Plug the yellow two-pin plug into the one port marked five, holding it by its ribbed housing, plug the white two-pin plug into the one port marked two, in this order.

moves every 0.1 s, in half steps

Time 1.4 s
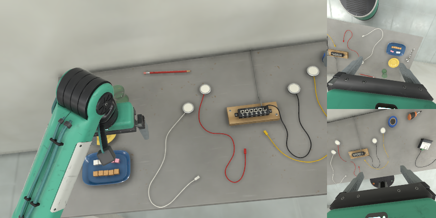C564 R586668354500600500600500507110e656652305 L452668313501600500400501493110e415653237

R503498497 L503498497
R503504497 L504502499
R501516497e497518499 L502516499e501520504
R502534499e496538501 L502534499e503538503
R502548499e496550500 L501548497e501552504
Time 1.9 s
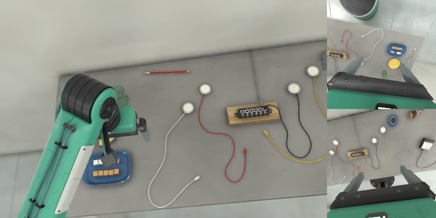C564 R586673353500600500600499507110e656656305 L452673313501600500400501493110e415656237

R502552499e498552501 L502550499e501550504
R503548497e500548500 L503546497e501544502
R503540497e498542501 L503538497e501538502
R503530497e496534501 L503530497e503534503
R501520497e494528500 L501520497e504534509
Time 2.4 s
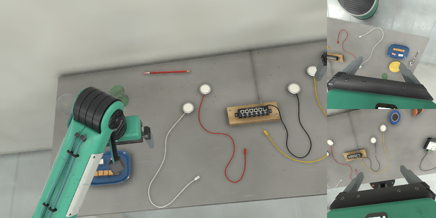C564 R586684353500600500600500507110e657667305 L452685313501600500400501493110e414667237

L501508497
hold
R503496497
hold
hold
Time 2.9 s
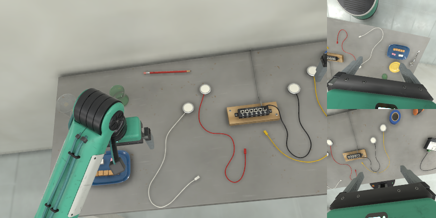C564 R587685353500600500600499507110e656669305 L452685313501600500400501493110e415670237

R502500499 L506500500500506504491
L512502502499512507486e504488511
L516502502496522512500e509474518
L520502501496528517494e509472518
L522504502495532519500e512478523
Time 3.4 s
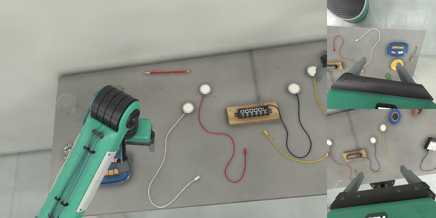C564 R587685354501600500600499507110e656669305 L455686314490600498401490511090e416666240

L526504507495532519494e516472530
L531510507495532519500e516476528
L535510505494532517495e520478533
L538510508494532517500e521480535
L541510510495532519494e525482540
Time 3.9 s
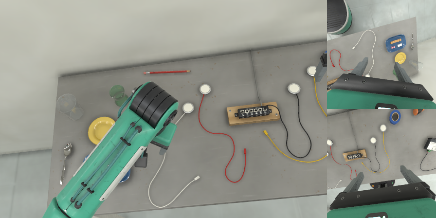C564 R586685354501600500600499507110e656669305 L464689316473596499412476540073e420660247

L545512510495532519500e527478541
L547514509496532517494e528472536
L549514510496532517500e532462537
L550516512495532519495e537454539
L555516512495532519500e544446540
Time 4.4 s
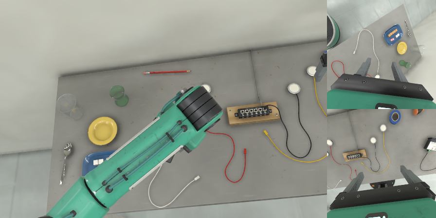C564 R586685353501600500600499507110e656669305 L476694320457590505433464565062e428651256

L555518512495532519494e548444539
L555518512494532517500e555442540
L557520514496532517494e560446541
L559520513496532517500e561464544
L559520513495532519495e559488550
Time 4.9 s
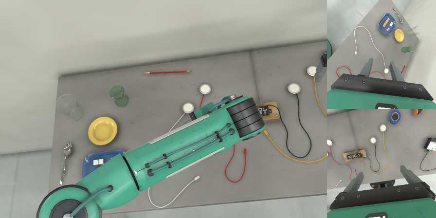C564 R587685353500600500600499507110e656669305 L491700324445582515462459583045e442637267

L558522515495532519500e559496550
L558524515494532517494e561500549
L560524515494532517500e562500546
L562524514496532517494
L560526515497532519500
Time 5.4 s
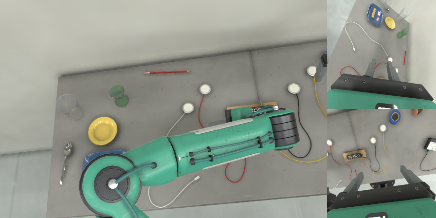C564 R587685354500600500600500507110e656669305 L507707329438573529495459591033e458636279

L558526515495532519495
L557526514494532517500
L557528514494532517494
L555528512496532517500e563508528
L553528513497532519500e562506525
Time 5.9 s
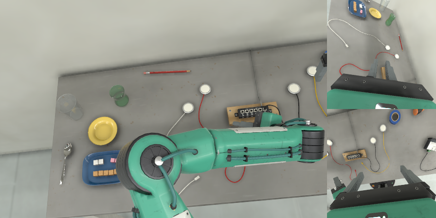C564 R587685354500600500600500507110e656669305 L522714333437564544528466590022e474638288

L550528512495532519500e559510524
L550530512494532517500e554512521
L548530511494532517500
L543528511496532517500
L541528510496532517500
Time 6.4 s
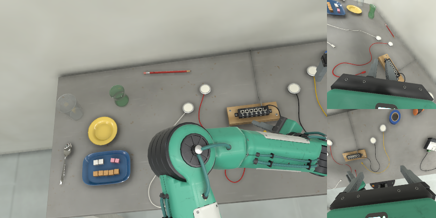C564 R587685354500600500600500507110e656669305 L535723337442556559558477578022e489640293

L538530508494532517500
L535530507495532519500
L531530507495534519500
L526530507494534517500
L523530504494532517500
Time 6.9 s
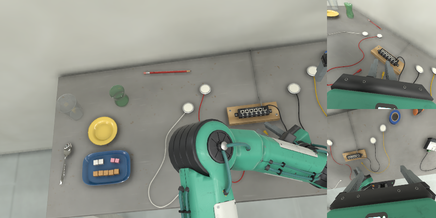C564 R587685354500600500600500507110e656669305 L544731339453550572581493558022e498643295

L518528501495526515500
L513526501497518510500
L509526501500510504500
L504522500e499526507
L501512497e493522505
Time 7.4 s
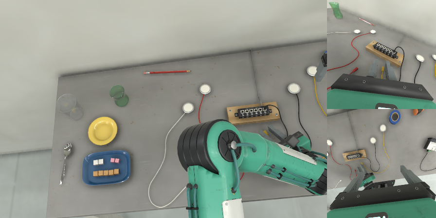C564 R587685354500600500600500507110e656669305 L547738340458548577588500548022e502647297

L499504498
hold
L499498498
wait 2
L497496497
hold
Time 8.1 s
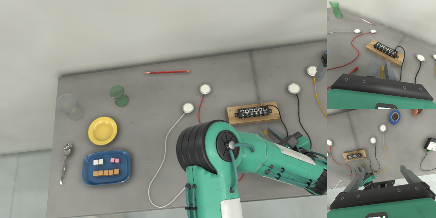C564 R587685354500600500600500507110e656669305 L546738340458548577588500548022e501648297

hold
hold
L502504499500500500492
L506510500
L508516499
L509518501
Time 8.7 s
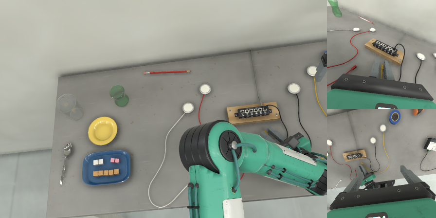C564 R587685354500600500600500507110e656669305 L548741340458548577588500548014e503650297

L507518501
L506518500500502500500
L506514500
L504512500e493526505
L502508499e483528505
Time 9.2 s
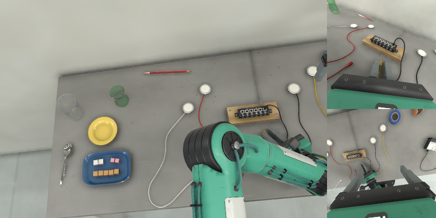C564 R587685354500600500600500507110e656669305 L550746340459548577588500547014e504655298

L499506498e484526504
Le490514502
hold
hold
hold
hold
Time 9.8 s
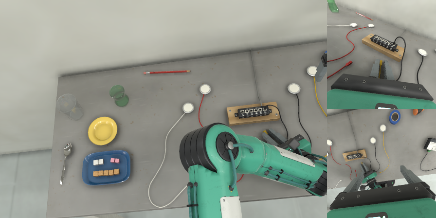C564 R587685354500600500600500507110e656669305 L549746340459548577588500547014e502658299

L499498498500500500497
hold
L499498496
hold
hold
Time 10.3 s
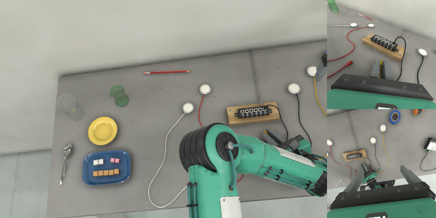C564 R587685354500600500600500507110e656669305 L549746340459548577588500547011e502658299

L497498499500500500489
hold
L499500498
hold
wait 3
L499482498
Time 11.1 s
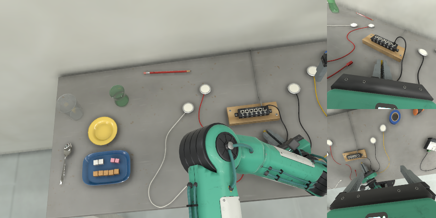C564 R587685354500600500600500507110e656669305 L549746340459548577588500547006e502658299

L500466500497500499500
L499452503488502496500
L497450503475504493500
L496448506470506490500
L497450508468508489500
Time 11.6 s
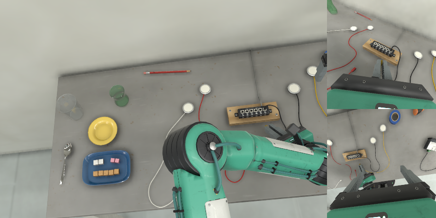C564 R587685354500600500600500507110e656669305 L549735341463561570590503544006e493648296

L498454512466508490500
L497456514464506491500
L497460514466506490500
L497466514466508490500
L495470515466508490500
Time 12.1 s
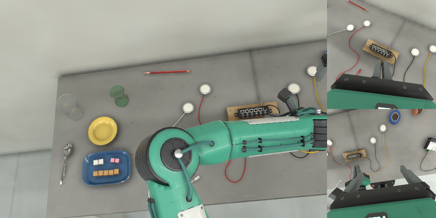C564 R587685354500600500600500507110e656669305 L548724345474583549593508536006e481642292

L496472517466508490500e481502495
L497478519466506490500e489510500
L497482519466506490500e495518504
L496488517466508490500e501524508
L496492517468508489500
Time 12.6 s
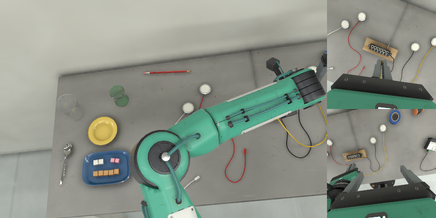C564 R587685354500600500600500507110e656669305 L547719350485597521596510526006e478645291

L496496517466506490500
L498500516466506490500
L498506516466508490500
L498510516466508490500
L497514514467508492500
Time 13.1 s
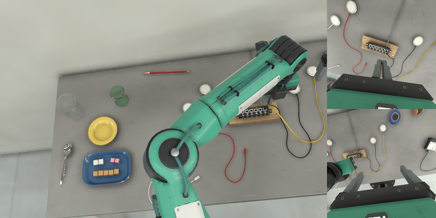C564 R587685354500600500600500507110e656669305 L546720355495599490598507517006e483654295

L496518512468506491500
L498524512467506492500
L499528509466508490500
L500530506470508490500
L497530503475506493500
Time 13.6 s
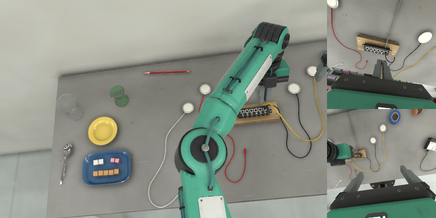C564 R587685354500600500600500507110e656669305 L546727359502592460600502509006e498668299

L498528501481504497500
L499526498488502498500
L499522498493502499500
L499518496
hold
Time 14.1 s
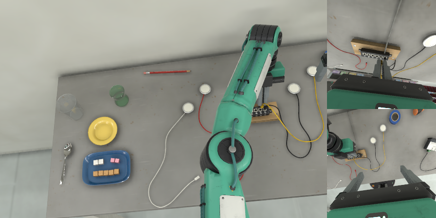C564 R587685354500600500600500507110e656669305 L546734360503587450600500506006e510676300

L498502494503500501500
hold
hold
hold
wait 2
L499498492
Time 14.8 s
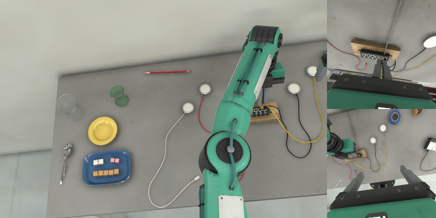C564 R587685354500600500600500507110e656669305 L546735360503587451600500506006e509676300

hold
hold
hold
L498502494497500499500
L496504495
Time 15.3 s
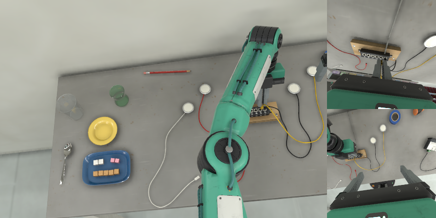C564 R587685354500600500600500507110e656669305 L546735359503587451600500506006e509676300

L496506495497500499500
L496506495497500499500
L496504495497500499500
L499502496499500498500
hold
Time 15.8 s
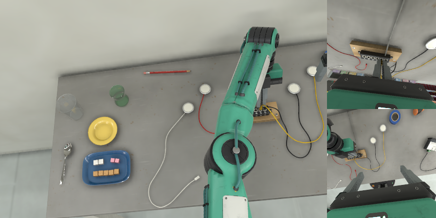C564 R587685354500600500600500507110e656669305 L545736360504585448600499506006e513678300

hold
hold
hold
L497500493
hold
L495502493
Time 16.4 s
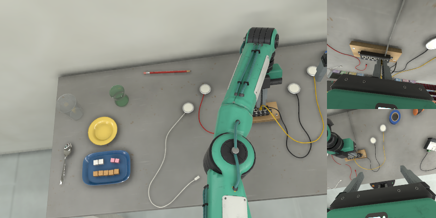C564 R587685354500600500600500507110e656669305 L545737359504585448600499506006e512678300

L497502493
L497504493
L500504494
L498506494
L498508494
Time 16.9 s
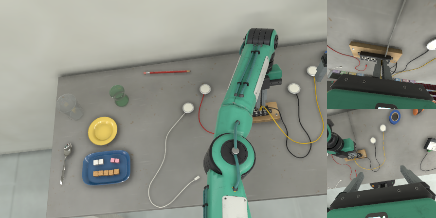C564 R587685353500600500600500507110e656669305 L545738359505585448600498506006e512679300

L498510494
L499510492
L499510492
L498512494
L498512494
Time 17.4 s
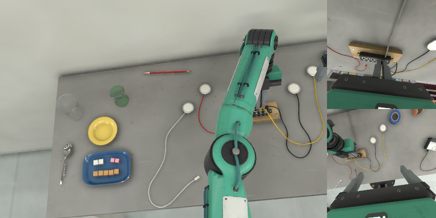C564 R587685353500600500600500507110e656669305 L545738359505585448600498506006e512679300

hold
hold
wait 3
L499512496
hold
hold
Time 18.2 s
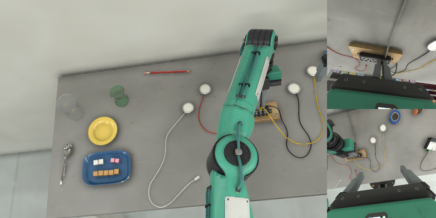C564 R587685353500600500600500507110e656669305 L545738359505585448600498506006e514680300

hold
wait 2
L499506496
L499500496503500501510
L499500496503500501505
hold
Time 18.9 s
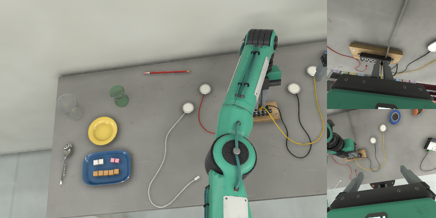C564 R587685354500600500600500507110e656669305 L545739359504585448600499506010e513680300

L501498493
hold
L500494494513500499500e458478504
L498492494523500499500
L496490495533498497500
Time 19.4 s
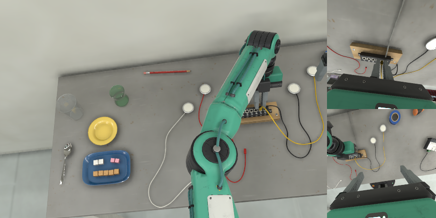C564 R587685354500600500600500507110e657668305 L545738359504591458600498506010e502674300

L500494496538498498496
L500492496536500498500e428466488
L499494496532500498500e449468490
L499496498519500499500
hold
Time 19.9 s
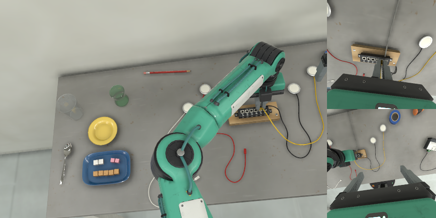C564 R587685353500600500600500507110e656669305 L545736359505598483600496505006e484666297

L499504498
L499506498
L499508498
L499512498
L499514496
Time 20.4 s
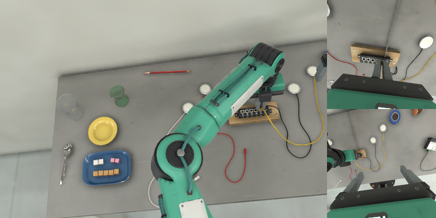C564 R587685353500600500600500507110e656669305 L545737359505598483600496505007e484667297

L499514496
L499514496
hold
hold
L499514498500500500500
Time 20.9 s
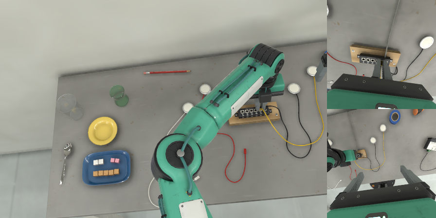C564 R587685353500600500600500507110e656669305 L545738359505598483600496505006e484667297

hold
hold
hold
L499506496
L499500496
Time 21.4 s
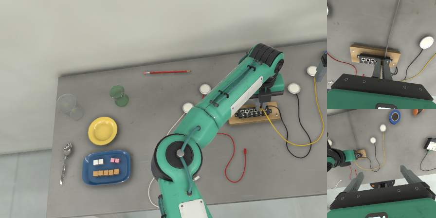C564 R587685354500600500600500507110e656669305 L545738359506598483600495506006e484667297

L499496496
L499492496
L500486494
L499480492503500501500
L501466493507498501500
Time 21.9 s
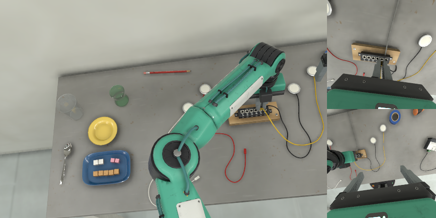C564 R587685354500600500600500507110e656669305 L545735358505599484600496506006e482666297

L500456494515494505500
L501454491523492508500e480454489
L501460487530490510500e477448486
L502466484534488510500e480454487
L503474481534488510500e483456485
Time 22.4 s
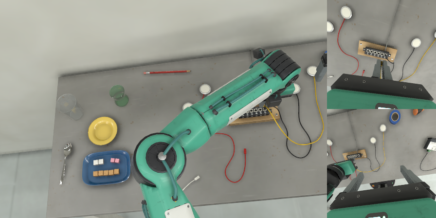C564 R587685353500600500600500507110e656669305 L546725355497600509599501514006e476654293

L503480480532490511500
L504486479532490511500
L506492476532490511500
L506496476534488510500
L503502475534488510500
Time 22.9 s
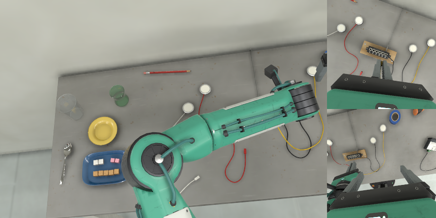C564 R587685354500600500600500507110e656669305 L547722350486591538597504525006e475644290

L505510474532490511500
L506516476532490511500e535488507
L504520477532488511500
L504526477535488512500
L504534479535490512500
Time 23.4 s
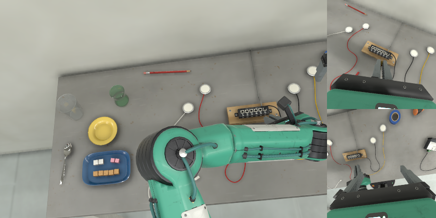C564 R587685353500600500600500507110e656669305 L548728344472573562593505537006e483641292

L505540481534490510500
L504544483532488511500
L501544487530490510500
L501542491527492508500
L501538491519494505500
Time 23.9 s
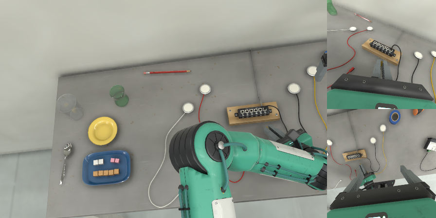C564 R587685354500600500600500507110e656669305 L549740341461552576589501545006e498651297

L501534493512496504500
L499528496507498501500
L499520498e512516504
L499508498
hold
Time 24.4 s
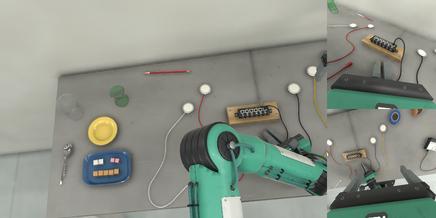C564 R587685354500600500600500507110e656669305 L549745341459548578589500547006e502656299

hold
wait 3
L498498501
L499498503
hold
hold
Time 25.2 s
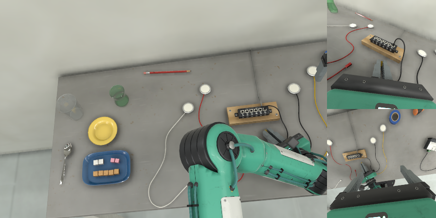C564 R587685354500600500600500507110e656669305 L549745341459548577588500547006e502656299

hold
L499502496
L499504498500500500507
L499502498
hold
hold
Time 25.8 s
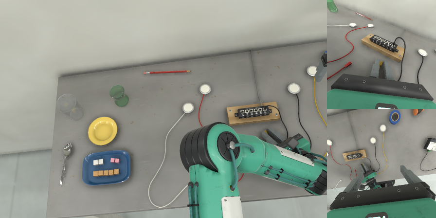C564 R587685354500600500600500507110e656669305 L549746341459548577588500547013e502657299

hold
L502498495
L503498492
hold
L500498496
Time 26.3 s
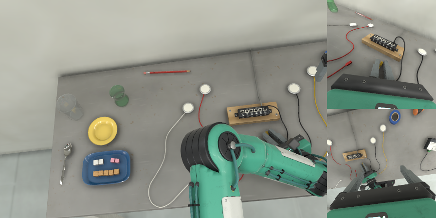C564 R587685354500600500600500507110e656669305 L550746340459549577588500547013e503657299

hold
hold
hold
L499498498500500500513
hold
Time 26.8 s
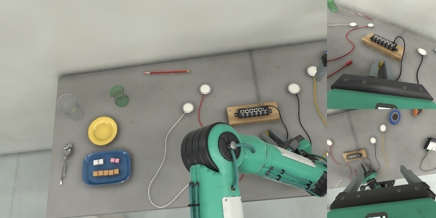C564 R587685354500600500600500507110e656669305 L550746340459549577588500547017e503657299

hold
L499496498500506500500
L500494496500514500500e482500499
L500494494500520500500e461510499
L501496493500524500500e452520498
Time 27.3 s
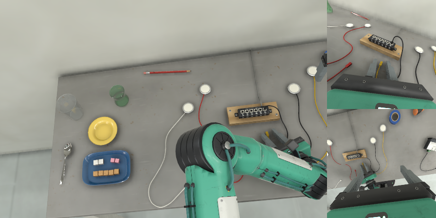C564 R587685354500600500600500507110e656669305 L550746340466549581592500539026e499657298

L500498496500526500500e440522496
L500500496500528500500e439520494
L500500496500524500500e452520493
L501500497500516500500e465520495
L502500499500508500500
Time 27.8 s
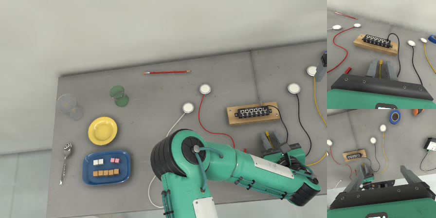C564 R587685353500600500600500507110e656669305 L550746339483549586598501519026e486662297

hold
hold
L499496496502500499487
L497496497
L497496497
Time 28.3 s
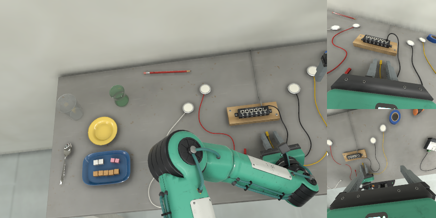C564 R587685354500600500600500507110e656669305 L550746339485548586598500517026e485662297

hold
hold
hold
hold
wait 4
L500498500500500500503
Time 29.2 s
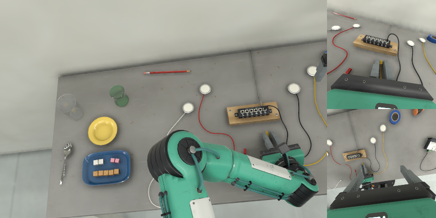C564 R587685354500600500600500507110e656669305 L550745339485548586598500517013e485662297

hold
L499498498500500500496
L499498498500500500484
hold
hold
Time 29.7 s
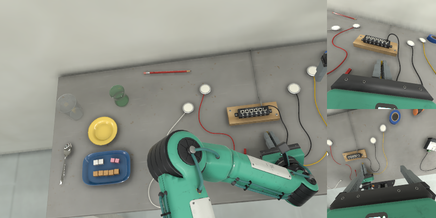C564 R587685354500600500600500507110e656669305 L550745339485548586598500517006e485662297

hold
L499498498500500500505
hold
hold
hold
hold
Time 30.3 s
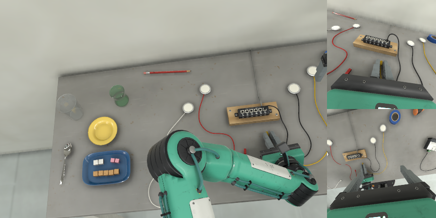C564 R587685354500600500600500507110e656669305 L550745339485548586598500517011e485662297

hold
hold
L500500500
L500500500500500500489
L499498498
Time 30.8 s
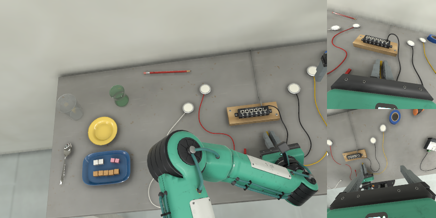C564 R587685354500600500600500507110e656669305 L550746340485548586598500517006e485662297

hold
hold
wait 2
L499498498500500500510
L499498498500500500505
hold
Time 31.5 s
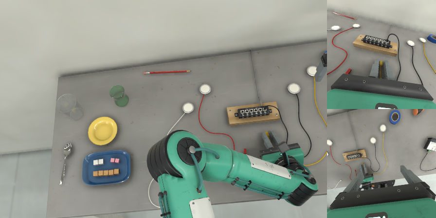C564 R587685354500600500600500507110e656669305 L550745340485549586598500517011e484662297

hold
hold
L500498496
hold
hold
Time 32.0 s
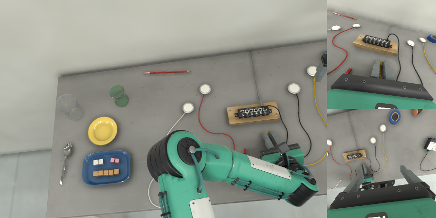C564 R587685354500600500600500507110e656669305 L550745339485549586598500517011e484662297

hold
hold
L499498498500500500497
hold
hold
hold
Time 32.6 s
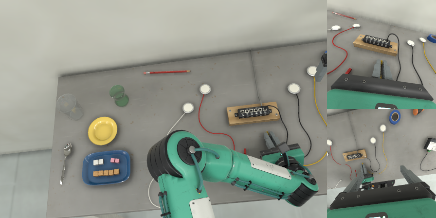C564 R587685354500600500600500507110e656669305 L550745339485549586598500517007e484662297

hold
L499498498500500500497
hold
hold
L499484498502500499506
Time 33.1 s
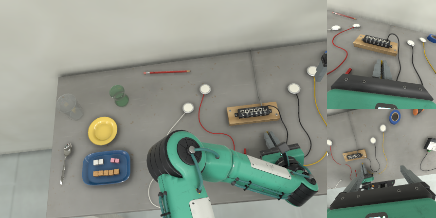C564 R587685354500600500600500507110e656669305 L550745339485549586598500517006e484662297

L499470498500500500500
L499462503488500498500
L498460505478502498500
L497456510469502497500
L496454512464502495500
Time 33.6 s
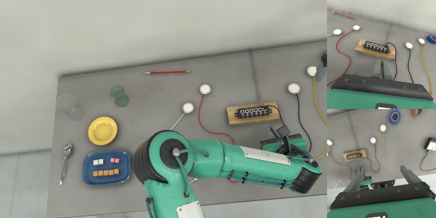C564 R587685354500600500600500507110e656669305 L549735341486563576599502516006e479653294

L496454517461502494500
L495458519461502494500
L494464522461502494500
L494470524461502494500
L494476524461502494500
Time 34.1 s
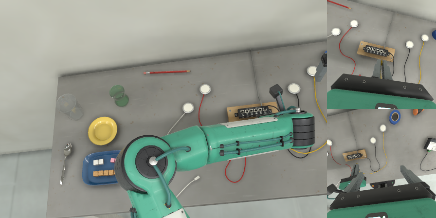C564 R587685354500600500600500507110e656669305 L548726347492587549599502513006e471644289

L494480524462502496500
L494486524462502496500
L495492526462502496500
L494498524462502496500
L494502522464502495500
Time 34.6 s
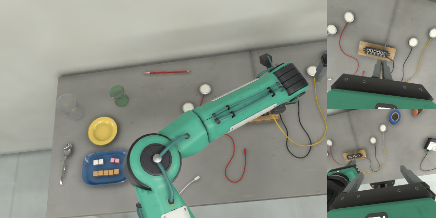C564 R587685354500600500600500507110e656669305 L546724354496599515599502511006e474648291

L496508521464502495500
L495514519462502496500
L496518517462502496500e557544524
L496522512464502495500e561544523
L497522510466502496500
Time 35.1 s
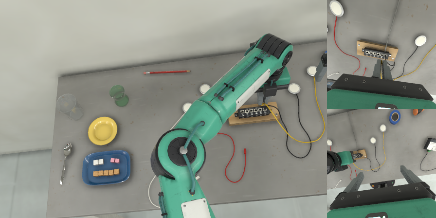C564 R587685354500600500600500507110e656669305 L545728359501599484600501508006e485659297

L498524505471502497500
L499524503478500498500
L497522499485500500500
L499518496
L500516494498500501500
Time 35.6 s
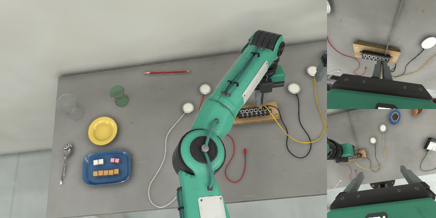C564 R587685354500600500600500507110e656669305 L545735360502594465600500507006e496668299

L500510496
hold
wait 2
L500500496
hold
L500502496
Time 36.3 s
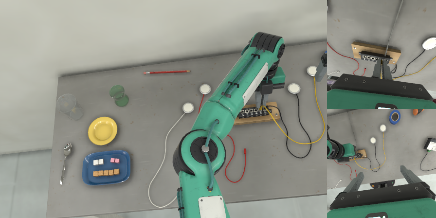C564 R587685354500600500600500507110e656669305 L545736359502594465600500507006e496669299

L499504496499500498500
L499504496
L499504498500500500500
L501504497
L501506497
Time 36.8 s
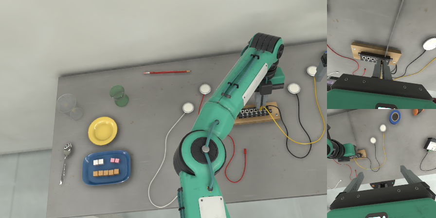C564 R587685353500600500600500507110e656669305 L545737359503594465600500507006e496670299

L499508498
L499508498
L499510498
L499512498
hold
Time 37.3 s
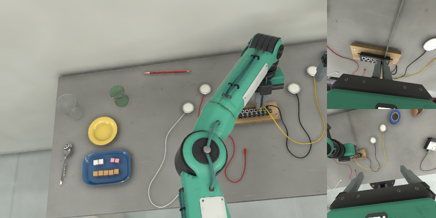C564 R587685353500600500600500507110e656669305 L545738359503593465600500507006e497671299

hold
hold
hold
L499504498501500502508
L499498498503500501500
L499498498511500500500
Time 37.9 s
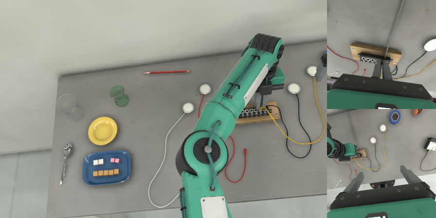C564 R587685354500600500600500507110e656669305 L545738359502593465600501507006e497671299

L499496498522500500500e466476496
L499496498527500502500
L499496498527500502500
L499496498522500502500
L499496498517500500500
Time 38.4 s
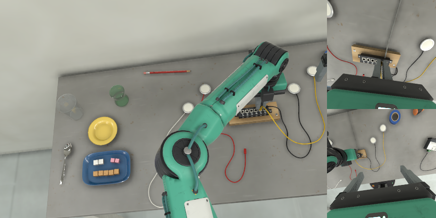C564 R587685353500600500600500507110e656669305 L545737360501599485600500507006e486664297

L499498498511500500500
hold
hold
L499500498501500491500
L501500497501500480500
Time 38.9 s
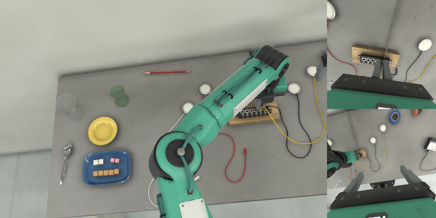C564 R587685354500600500600500507110e656669305 L545737360503599490600498507006e483663296

L501502497502500473500
L501502497501500471500e461520488
L501502497501500471508
L503502497501500476500
L503502497501500487500
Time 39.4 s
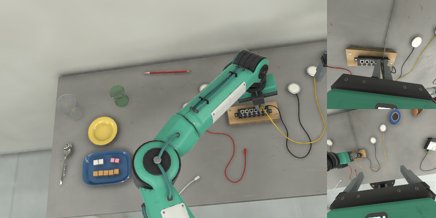C564 R587685353500600500600500507110e656669305 L545737360526596491596475507007e472668293

hold
hold
hold
hold
L504500499500500500492
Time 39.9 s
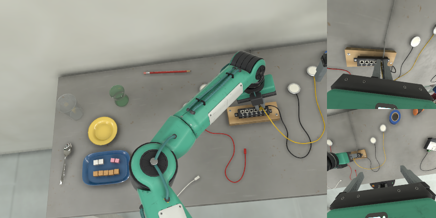C564 R587685354500600500600500507110e656669305 L545737360528596492596473507007e471669293

L504502500
L506504500
L508508499501500497500
L508514499
L508518499
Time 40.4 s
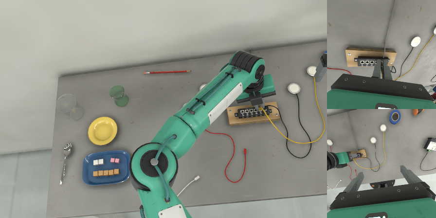C564 R586685353500600500600499507110e656669305 L545737360528596491596473507006e471669293

L508520499
L508520499
L507518497
hold
hold
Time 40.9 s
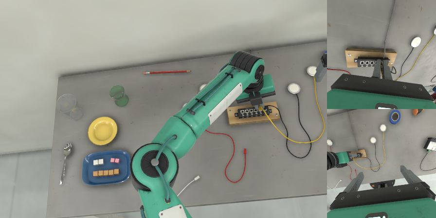C564 R587685353500600500600499507110e656669305 L545738360528596491596473507006e472670293

L506510498
L502502499501500502500
L502500499500500511500
L503498501500500522500
L503500503500500528500
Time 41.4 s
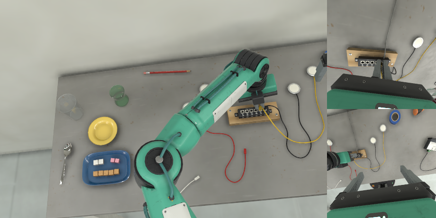C564 R587685354500600500600499507110e656669305 L545738360520598490598481507006e475668294

R501498497 L503500503500500526500e554480515
L501500504502498516500
L501500502
hold
hold
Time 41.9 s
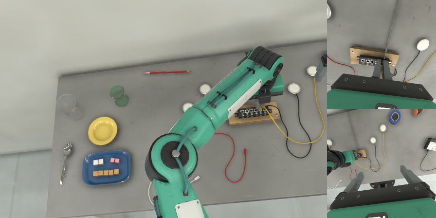C564 R587685353500600500600500507110e656669305 L545738360508599490600493507006e481664296

hold
L501500502511500500506
L501502502518500501500
L500502500515500500500
hold
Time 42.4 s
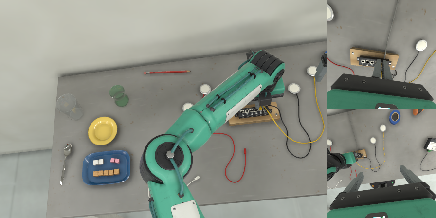C564 R587685353500600500600500507110e656669305 L545737361507600498600493507006e478663295

hold
hold
hold
L500498500
L500492500
L500484500
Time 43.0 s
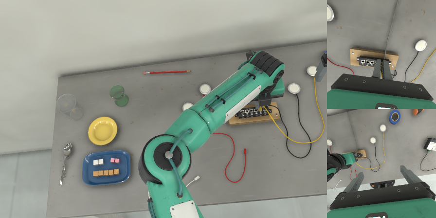C564 R587685354500600500600500507110e656669305 L545737361507600498600493507006e478663295

L502478499503500501500
L500466496508500503500
L501456491517498504500
L501456487526496505500e479454485
L501462482532496504500
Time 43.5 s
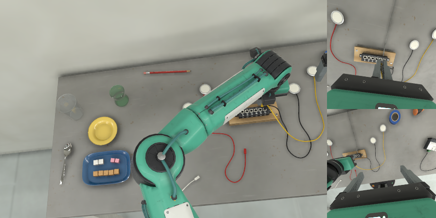C564 R587685354500600500600500507110e656669305 L545729360504599510600495507006e474655293

L504468477536496505500
L505478474537496507500
L506486472535496507500
L505494470535496507500
L507502469537496507500e504476494
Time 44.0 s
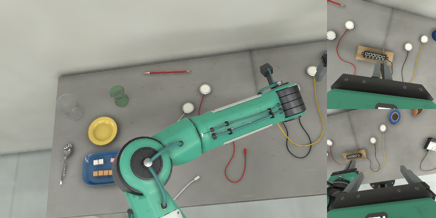C564 R587685354500600500600500507110e656669305 L547724353498590543599498510006e469645288

L506510467537496507500e511486500
L506518467535496507500e520496507
L505524470535496507500
L506532472537496507500
L505540474536496505500
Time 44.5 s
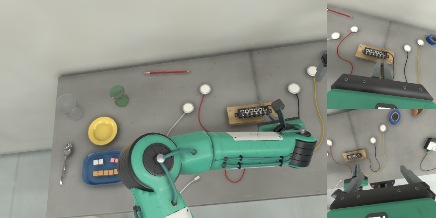C564 R587685354500600500600500507110e656669305 L548728346491573567599500513006e474644290

L504544479536496505500
L504544483533496506500
L505542485526496505500
L503538490519498503500e519558516
L500530496e501554508
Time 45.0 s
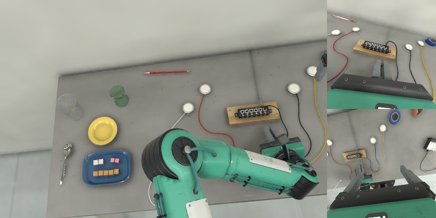C564 R587685354500600500600500507110e656669305 L550741342485550585599500517006e483658296

L499524496504500500500e495542504
L499516496e496530501
L500510494e503518501
L500506494
L500506496
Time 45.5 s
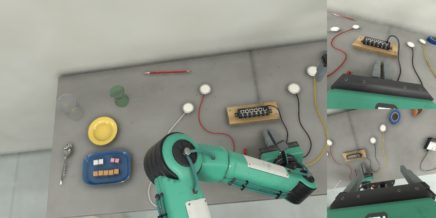C564 R587685353500600500600500507110e656669305 L549745341485548587599500517006e482664296

L500506496
L501504497498500501516
hold
hold
hold
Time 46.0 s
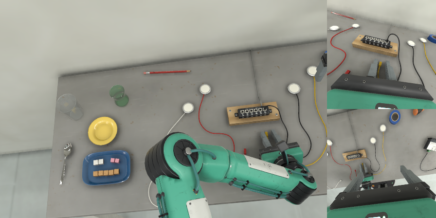C564 R587685354500600500600500507110e656669305 L550746341485548586599500517022e483665297

L499496496
L500496494
L501496491
L501496493
hold
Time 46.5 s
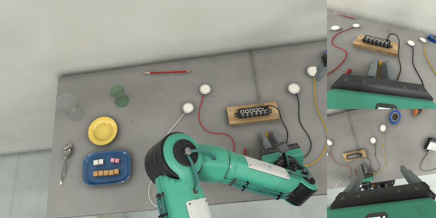C564 R587685354500600500600500507110e656669305 L550746340485548586599500517022e483664296

hold
hold
L499498496496504491500
L496498495493508481497
L494498496490512474500
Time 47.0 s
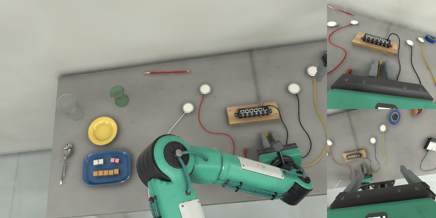C564 R587685354500600500600500507110e656669305 L549746339493552585599492513019e478664295

L494498496489514472497
L496498495489512478500
L499496496492508486500
L501496497497504493500
L499498498
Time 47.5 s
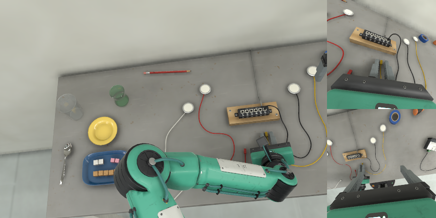C564 R587685354500600500600500507110e656669305 L549745339507558581597479507016e466664291

hold
L499500498500500500497
hold
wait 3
L500498500
L501496502500500500503
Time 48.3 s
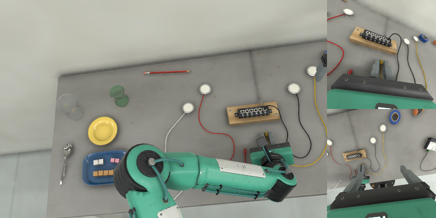C564 R587685354500600500600500507110e656669305 L548745339507558581597479507013e466664290

hold
L501498497500500500495
L501500497500500500484
hold
L499498498
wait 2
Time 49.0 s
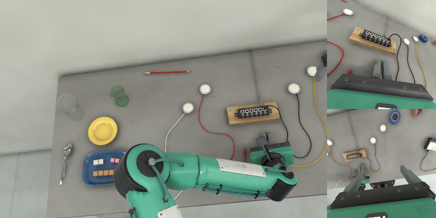C564 R587685354500600500600500507110e656669305 L549745339507558581597478507006e466664290

hold
L500484500498500501500
L500470500494500500500
L499462503483502500500
L498460505473502502500
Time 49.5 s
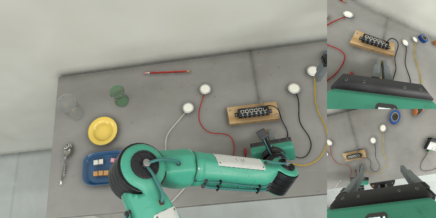C564 R587685354500600500600500507110e656669305 L548740340507565576598480508006e465658289

L499458507467504503500
L499458509462504502500
L497460514462504502500
L497464514462504502500
L497468514462502502500
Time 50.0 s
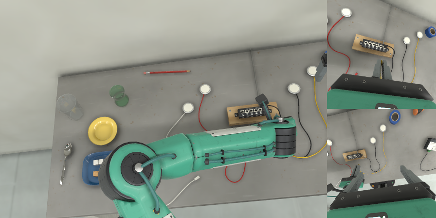C564 R587685354500600500600500507110e656669305 L548730344508586550598485510006e465643285

L498472516460502503500
L499476518460504503500
L499482518462504502500
L496484517462504502500
L496488517462504502500e533526523
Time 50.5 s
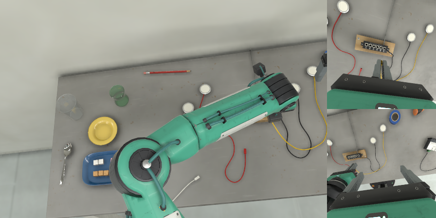C564 R587685354500600500600500507110e656669305 L547724349507599516599491511006e469643287

L497492519462504502500e541530527
L497494519463504504500e551534529
L497498519463504504500e558542531
L499502518462504502500e567546531
L498506516462504502500
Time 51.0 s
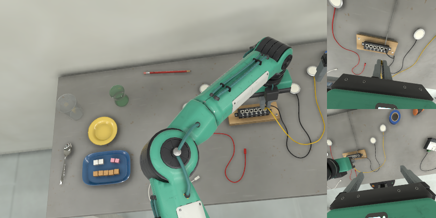C564 R587685354500600500600500507110e656669305 L546724354505598480600497509006e482652294

L498510516465504503500
L496518517471502503500
L496526517479502502500
L496536512490502502500
L497542508
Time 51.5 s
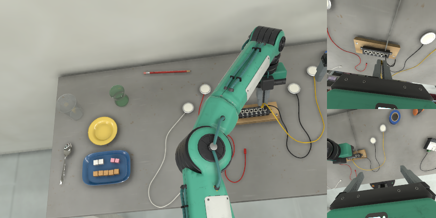C564 R587685354500600500600500507110e656669305 L546732359503592461600500507006e498664299

L497536503
L498522501500500500500
L499510498
hold
hold
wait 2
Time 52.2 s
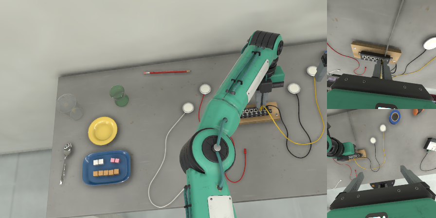C564 R587685354500600500600500507110e656669305 L545736359503592460600500507006e500669300

L499500496
L499502496
L499504496
L499504498e513506499
L499506496e514506503
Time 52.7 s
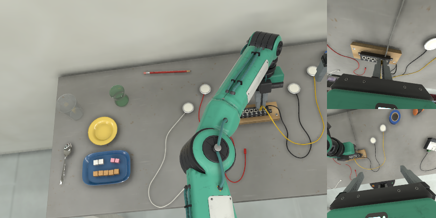C564 R587685353500600500600500507110e656669305 L545737359503592460600500507006e500669300

L499506496e512506502
hold
hold
hold
L499500498
L499496498
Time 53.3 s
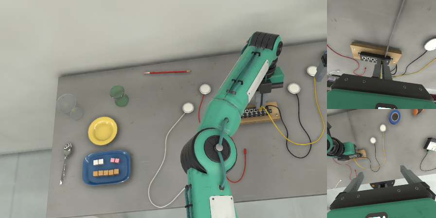C564 R587685354500600500600500507110e657669305 L545737359503592460600500507006e501669300

hold
L499500498
hold
hold
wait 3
L499500496
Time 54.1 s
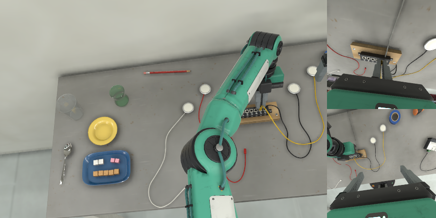C564 R587685354500600500600500507110e657669305 L545737359503592460600500507006e501669300

hold
hold
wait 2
L499500498
hold
hold
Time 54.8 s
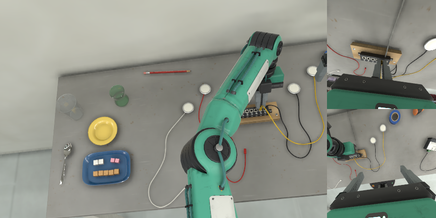C564 R587685353500600500600500507110e657669305 L545737359503592460600500507006e501669300

L499500496502500495500
L499500496503500490500
L499498496501500491500
hold
hold
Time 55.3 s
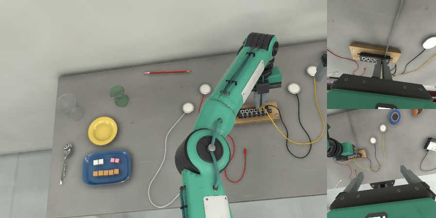C564 R587685354500600500600500507110e657669305 L545737359507592461600495507006e498669299

L501498497
hold
hold
L500496496
hold
L499496498
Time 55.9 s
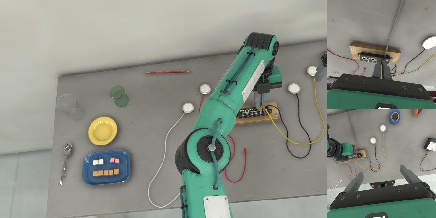C564 R587685354500600500600500507110e657669305 L545737359507592461600495507006e498668299

L499498498
L499500498
L499502498
hold
L499502498
hold
L499502498
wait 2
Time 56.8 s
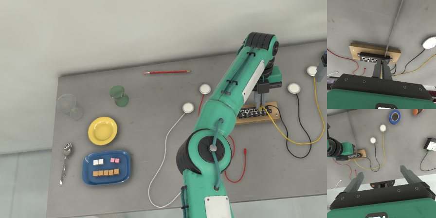C564 R587685353500600500600500507110e657669305 L545737359507592460600495507006e498669300

L499500498
L499498496
hold
L500498496
hold
L500500496
hold
L499500496
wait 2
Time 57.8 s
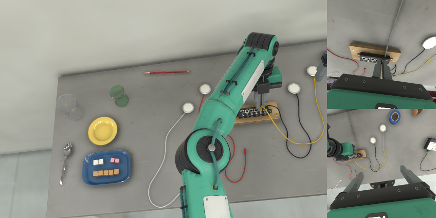C564 R587685354500600500600500507110e657669305 L545737359507592461600495507006e498669299

L499502498
hold
hold
hold
L499502496
hold
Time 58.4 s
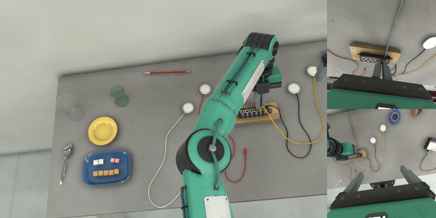C564 R587685354500600500600500507110e657669305 L545737359507592461600495507006e498669299

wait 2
L500502496
L500508496
L500512496
L502516495
L502520495
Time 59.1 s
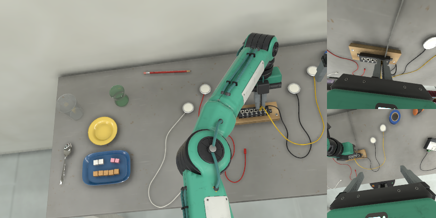C564 R587685353500600500600500507110e656669305 L545738359507592461600495507006e498670300

L501520497
L501520497
hold
hold
hold
L500510496
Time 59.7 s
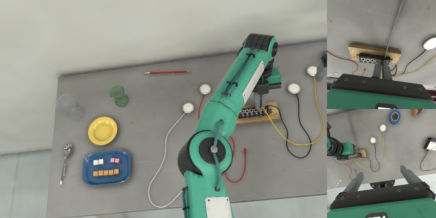C564 R587685353500600500600500507110e656669305 L545738359508591460600494507006e499671300

L499502496503500501510
L499500496503500501505
hold
hold
hold
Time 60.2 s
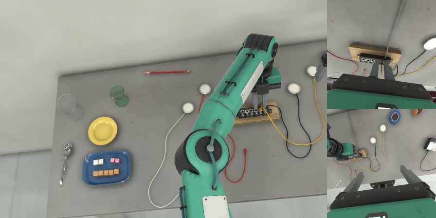C564 R587685354500600500600500507110e656669305 L545738359508592461600495507015e497670299

hold
hold
L503500497
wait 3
L501496497509500501500e492486497
L501490497519500503500
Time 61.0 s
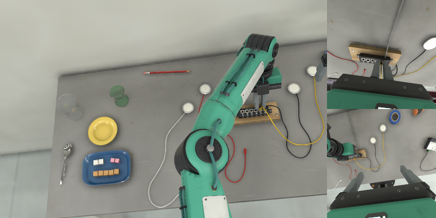C564 R587685354500600500600500507110e656669305 L545738359507593463600495507010e496668299

L499488498527500504500
L499490498534500504500
L499492498536500503500
L501494497531500503500
L501496497518500501500
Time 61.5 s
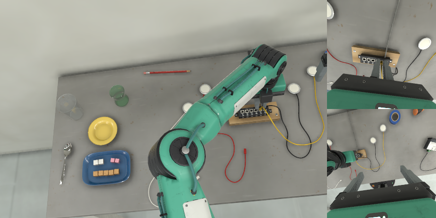C564 R587685353500600500600500507110e656669305 L545736360503600491600497506011e484658296

L501496497506500500500
hold
L501496497499500498496
hold
hold
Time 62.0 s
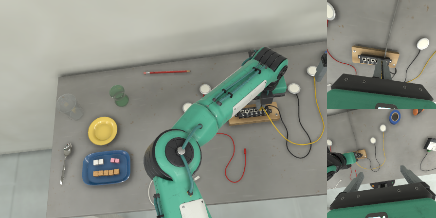C564 R587685354500600500600500507110e656669305 L545736360504600493600497506003e483657296

hold
L499500498
hold
hold
hold
L499502498e510500503
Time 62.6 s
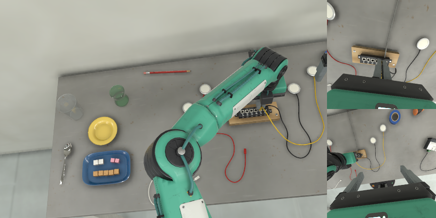C564 R587685354500600500600500507110e656669305 L545736360504600493600497506003e483657296

L501504497
L501506497
L499510496
L499512496
L499516496
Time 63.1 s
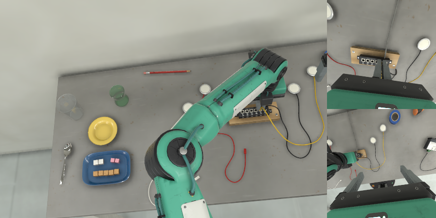C564 R587685353500600500600500507110e656669305 L546738360504600493600496506003e483657296

L500516496
L500516496
hold
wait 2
L499506496
L499498496500500500507
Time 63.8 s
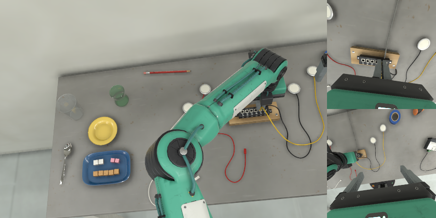C564 R587685354500600500600500507110e656669305 L546738360504600493600496506005e483658296

L499496496
R499496496
hold
L501494497
L501492502
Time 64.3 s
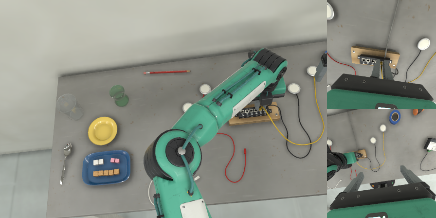C564 R587685354500600500600500507110e656669305 L545737360504600493600497506010e483657296

L500488506
L500480511
L500470515500500500512
L500466515
L499468509e516490502
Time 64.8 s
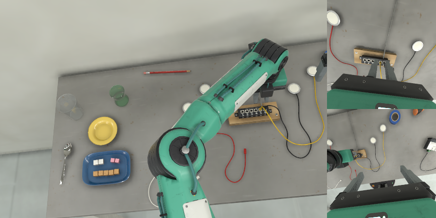C564 R587685354500600500600500507110e656669305 L545731363504600493600497506022e485656296

L498478505
L498490501
hold
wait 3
L500498496
hold
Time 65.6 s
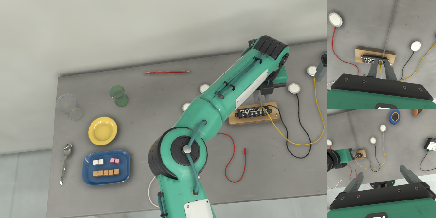C564 R587685354500600500600500507110e656669305 L545729364504600493600497506022e486654296

hold
hold
L496482495504502499500
L492466490507506497500
L487460484515512494500
L481464475520518490500
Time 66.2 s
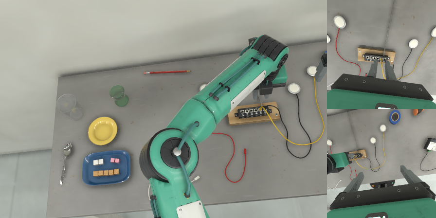C564 R587685354500600500600500507110e656669305 L544724362506600499600494501022e480651294

L471466466525522488500e419472464
L464470459525524488500
L459476452525524488500
L455482447524522486500
L451490442524522486500
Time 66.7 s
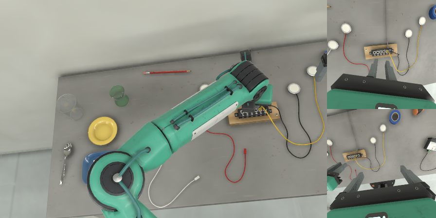C564 R587685353500600500600500507110e656669305 L534717351519596520596486478022e455645280

L447494439524522486500e402512429
L444498436524522486500
L447500437523522488500
L466502460514514492500
L490502485
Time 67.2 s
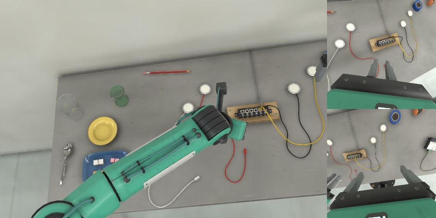C564 R586685353501600500600499507110e656669305 L521717337534588535589483457022e431650261

hold
hold
hold
L501496497
hold
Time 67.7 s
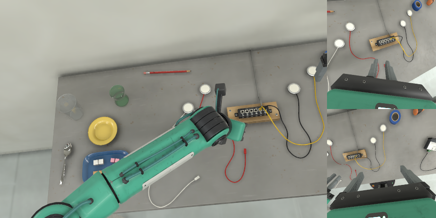C564 R586685353500600500600499507110e656669305 L521717337534588534589482457022e431651260

L502496499
hold
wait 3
L503498501502500499500
L506498504504500499500
L507500506507498497500
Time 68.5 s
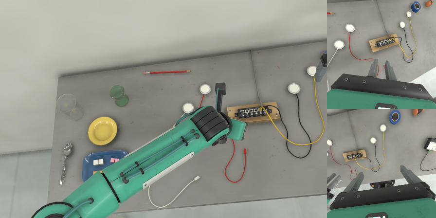C564 R587685354500600500600499507110e656669305 L521717338534587536589482457022e431651261

L510500509509498494500e497520503
L512500513510498492500e495532504
L514500518511496489500e495534504
L515498520514496488500e494536502
L515496522518496486500e491544499
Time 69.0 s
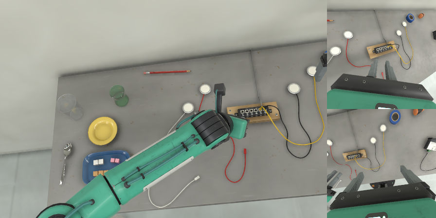C564 R587685354500600500600500507110e656669305 L524717343541579546588479458022e430658261

L516494524519494484500e491550499
L514492524520494481500e492548497
L513488523521494478500e491554493
L511486522523494478500e490560491
L506482521523494478500
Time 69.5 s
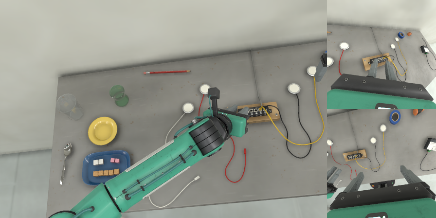C564 R587685354500600500600500507110e656669305 L527715350550560562586471458022e427671259

L501480519525494477500e491560484
L499476518526496474500e488570477
L494476511526496474500e490566474
L487474505527498476500e487560467
L484472498528498478500e487560462
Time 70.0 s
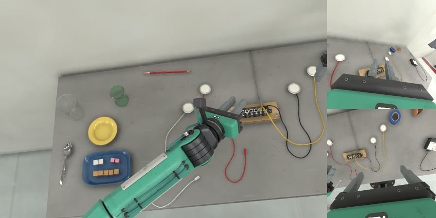C564 R587685354500600500600500507110e656669305 L525709353558535574581464454022e423686252

L480476493528500478500e488558460
L477478486527502481500e489554457
L472482479526504485500e489552452
L472484473525506488500e491546452
L471490466523508493500e490542448
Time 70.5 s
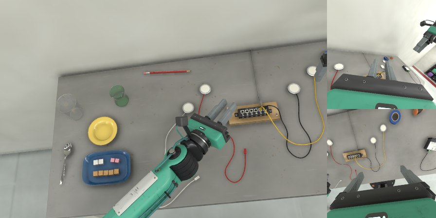C564 R586685353500600500600500507110e656669305 L517704349563506577574465442022e419699239

L473498459520508496500e491538445
L475504454519510499500
L476510451517512504500
L478518451515514509500e490518448
L479526448510514513500e492516449
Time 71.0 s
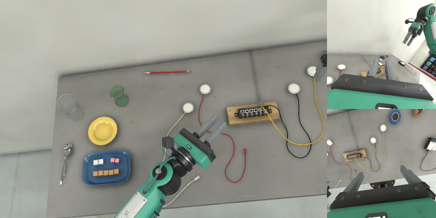C564 R586685353500600500600499507110e656669305 L510708336571497570568477430022e416706224

L481534447506514515500e493512451
L481536447503514518500e491504452
L482542449502514521500e494502457
L482546449498514522500e494500459
L481548452496514523500e494496464
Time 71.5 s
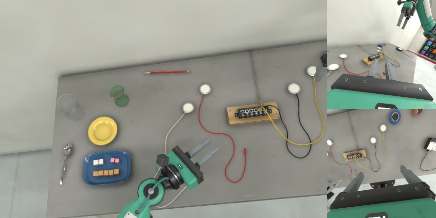C564 R586685353500600500600500507110e656669305 L504719323579511561562489422022e414707210

L479548454494512524500e495494467
L478548457493510525500e494492470
L477548460493508525500e496492474
L477544464492508523500e495492478
L478540466492506523500e497490482
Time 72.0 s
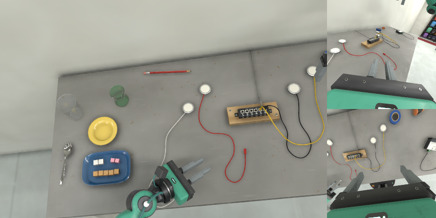C564 R586685353500600500600499507110e656669305 L498732313579532553557496418022e413704202

L479536470493506520500e498492484
L481532473492504518500e499494487
L480528478493502516500e500498489
L484520483494502513500e500498494
L490516485496502510500e499496496
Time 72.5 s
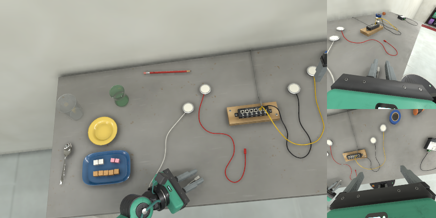C564 R586685353501600500600499507110e656669305 L493740307575546548555499416022e412702197

L494510490497502508500e499500498
L495504493
L499500496
hold
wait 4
L502498499
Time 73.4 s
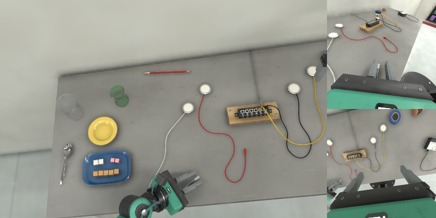C564 R586685353501600500600499507110e656669305 L492741306574548547554500416022e412701197

hold
hold
hold
L500506500500500500492
L496514501
L496516501501498502500
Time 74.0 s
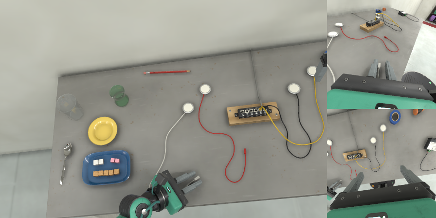C564 R586685353500600500600499507110e656669305 L491743307574548547554500416022e412703197

L498514501
L500510500
L500506500
hold
hold
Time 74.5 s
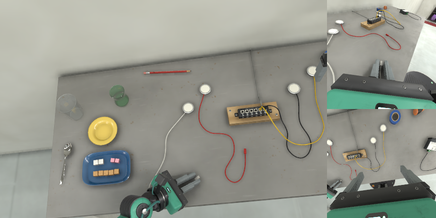C564 R586685353501600500600499507110e656669305 L491746307573549548555500416014e413704197

L501498497
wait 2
L501498497500500500497
L500498496
hold
L501498497
hold
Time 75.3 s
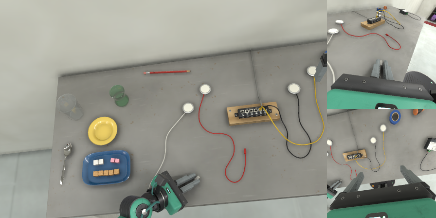C564 R586685353501600500600499507110e656669305 L491746307573549548555500416011e413704197

L501498497500500500489
L501498497
hold
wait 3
L502482499
L505464502498498501500
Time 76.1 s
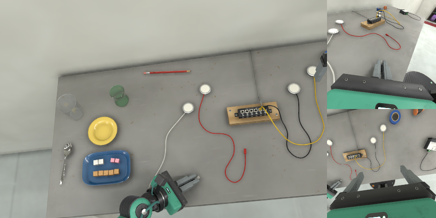C564 R586685354501600500600499507110e656669305 L491745307573548548555500416006e412703197

L509454507490494506500
L513454510478488511500
L516452517472484516500
L520452522470484516500
L525456529470482516500
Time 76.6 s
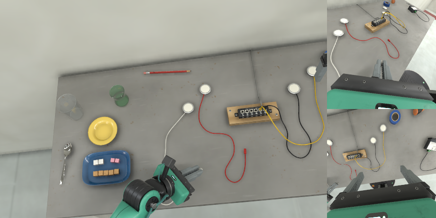C564 R587685353501600500600499507110e656669305 L494733311563564544563490423006e411699207

L529460534470482516500
L533462539470482516500
L535464540470482516500
L539468543470482516500
L541472544470482516500
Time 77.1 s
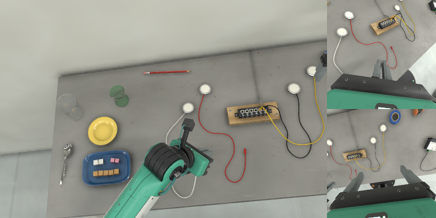C564 R586685354501600500600499507110e656669305 L503724322547582532577480439006e422710236

L542476546470482516500
L543478547470482516500
L544482549472484516500
L545486549472484516500
L545492547472482516500e573464591
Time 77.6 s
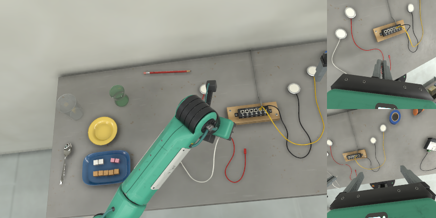C564 R587685354501600500600499507110e656669305 L514719335531594513588477458006e440707266

L543494547470482516500e568446583
L540498546470482516500e566432577
L539502544472484516500e564430567
L539508543472484516500e567432559
L535510540472482516500e574432556
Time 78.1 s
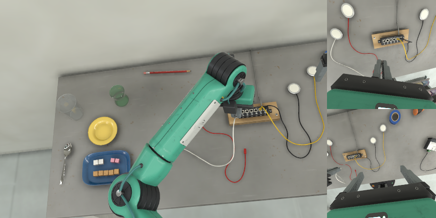C564 R587685354501600500600499507110e656669305 L525720347516598488596481478006e458690285

L532514537472482516500e580442550
R501498497 L529518534472482516500e590450546
L527524530472482516500e596458539
L523526525472484516500e605466535
L516526519476486514500e602488528
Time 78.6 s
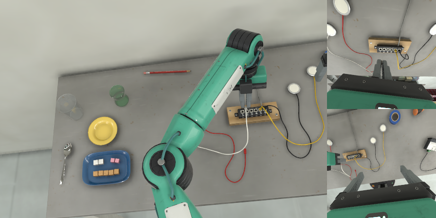C564 R587685354500600500600500507110e656669305 L533726356506593463600492498006e481677296

L512524513479486513500
L509526505484490509500
L507526501490494506500
L504522499
L501518497
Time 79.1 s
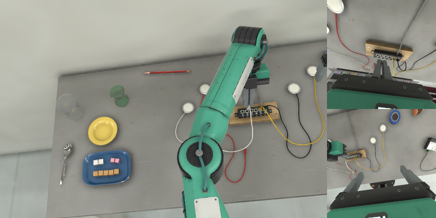C564 R587685354500600500600500507110e656669305 L535733359503587451600500507006e497680299

L499510496500500500500
hold
hold
hold
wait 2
L498498494
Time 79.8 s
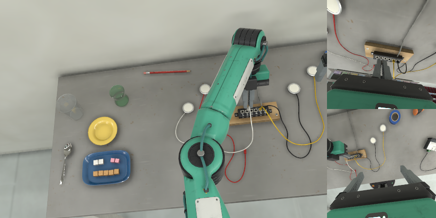C564 R587685354500600500600500507110e656669305 L535735359503587451600500507006e498680299

hold
L498498494
hold
L499498496
hold
L499504496
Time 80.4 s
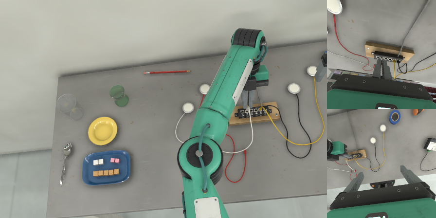C564 R587685354500600500600500507110e656669305 L535735359503587451600500507006e497680299

L499508496
L499508498
L499504498
L499502496
hold
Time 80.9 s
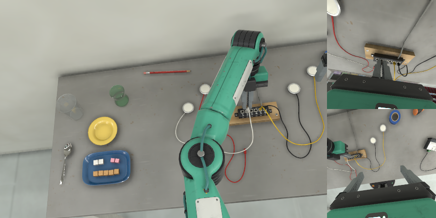C564 R587685354500600500600500507110e656669305 L535737359503587451600500507006e498681299

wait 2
L500498496
L502500495
hold
L500502496
L500506496
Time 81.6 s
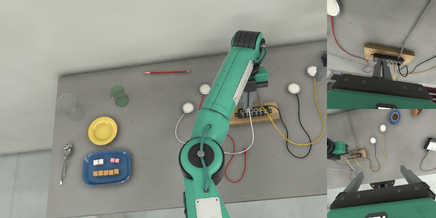C564 R587685354500600500600500507110e656669305 L535737359503587451600500507006e498682299

L500510496
L500514496
L500518496
L500520496
L501522497
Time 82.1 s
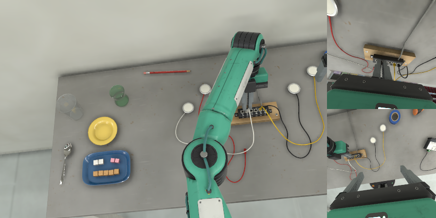C564 R587685353500600501600500507110e656669305 L535739359503587450600500507006e499682299

hold
L500520496
hold
hold
L500506496
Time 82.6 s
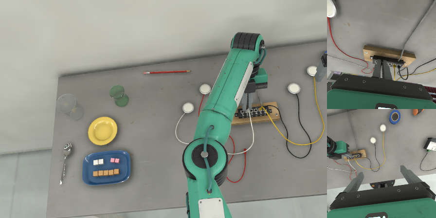C564 R587685353500600500600500507110e656669305 L535740359503587450600500507006e499683299

L500500496502500499510
L500500496502500499508
hold
hold
L498498494
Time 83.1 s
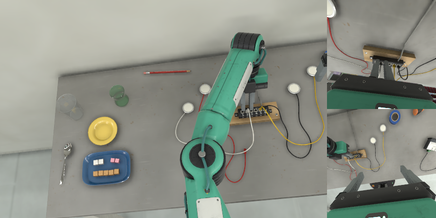C564 R587685354500600500600500507110e656669305 L535740359504587451600500507014e498683299

L499494498
L498490501
L499480507
L497470510
L499456507
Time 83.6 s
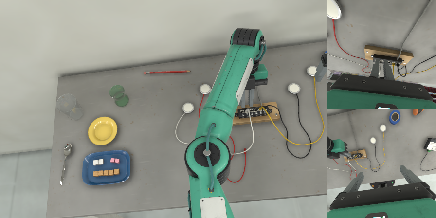C564 R587685354500600500600500507110e656669305 L535736361504587451600499507014e502681299

L496442501501500502516
L498426494
L497418488500498500540
L497418488500498500540e500434500
L496426491500500500540e510428498
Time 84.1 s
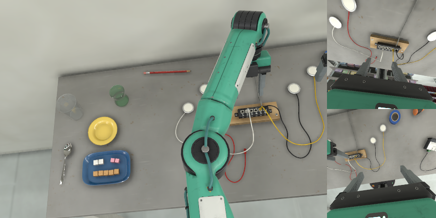C564 R587685354500600500600500507110e656669305 L534718361503587451600500507070e499669300

L500444494500500500540e521448498
L500464494e519474499
L499482496e517492500
hold
L498498494
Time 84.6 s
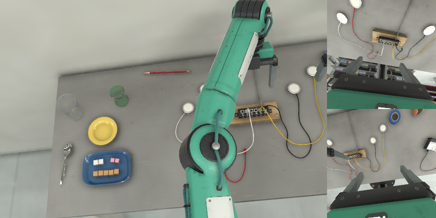C564 R587685354500600500600500507110e656669305 L534709361503587451600500507110e500660299

hold
hold
hold
hold
hold
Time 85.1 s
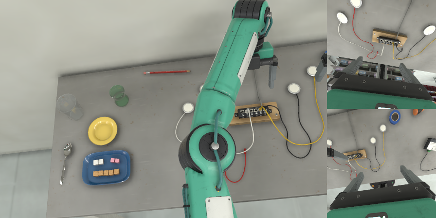C564 R587685354500600500600500507110e656669305 L534709360503587451600500507110e500660299

hold
hold
hold
hold
hold
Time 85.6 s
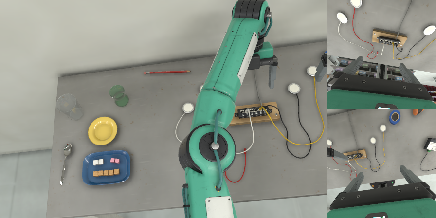C564 R587685354500600500600500507110e656669305 L534709360503587451600500507110e500660299

done
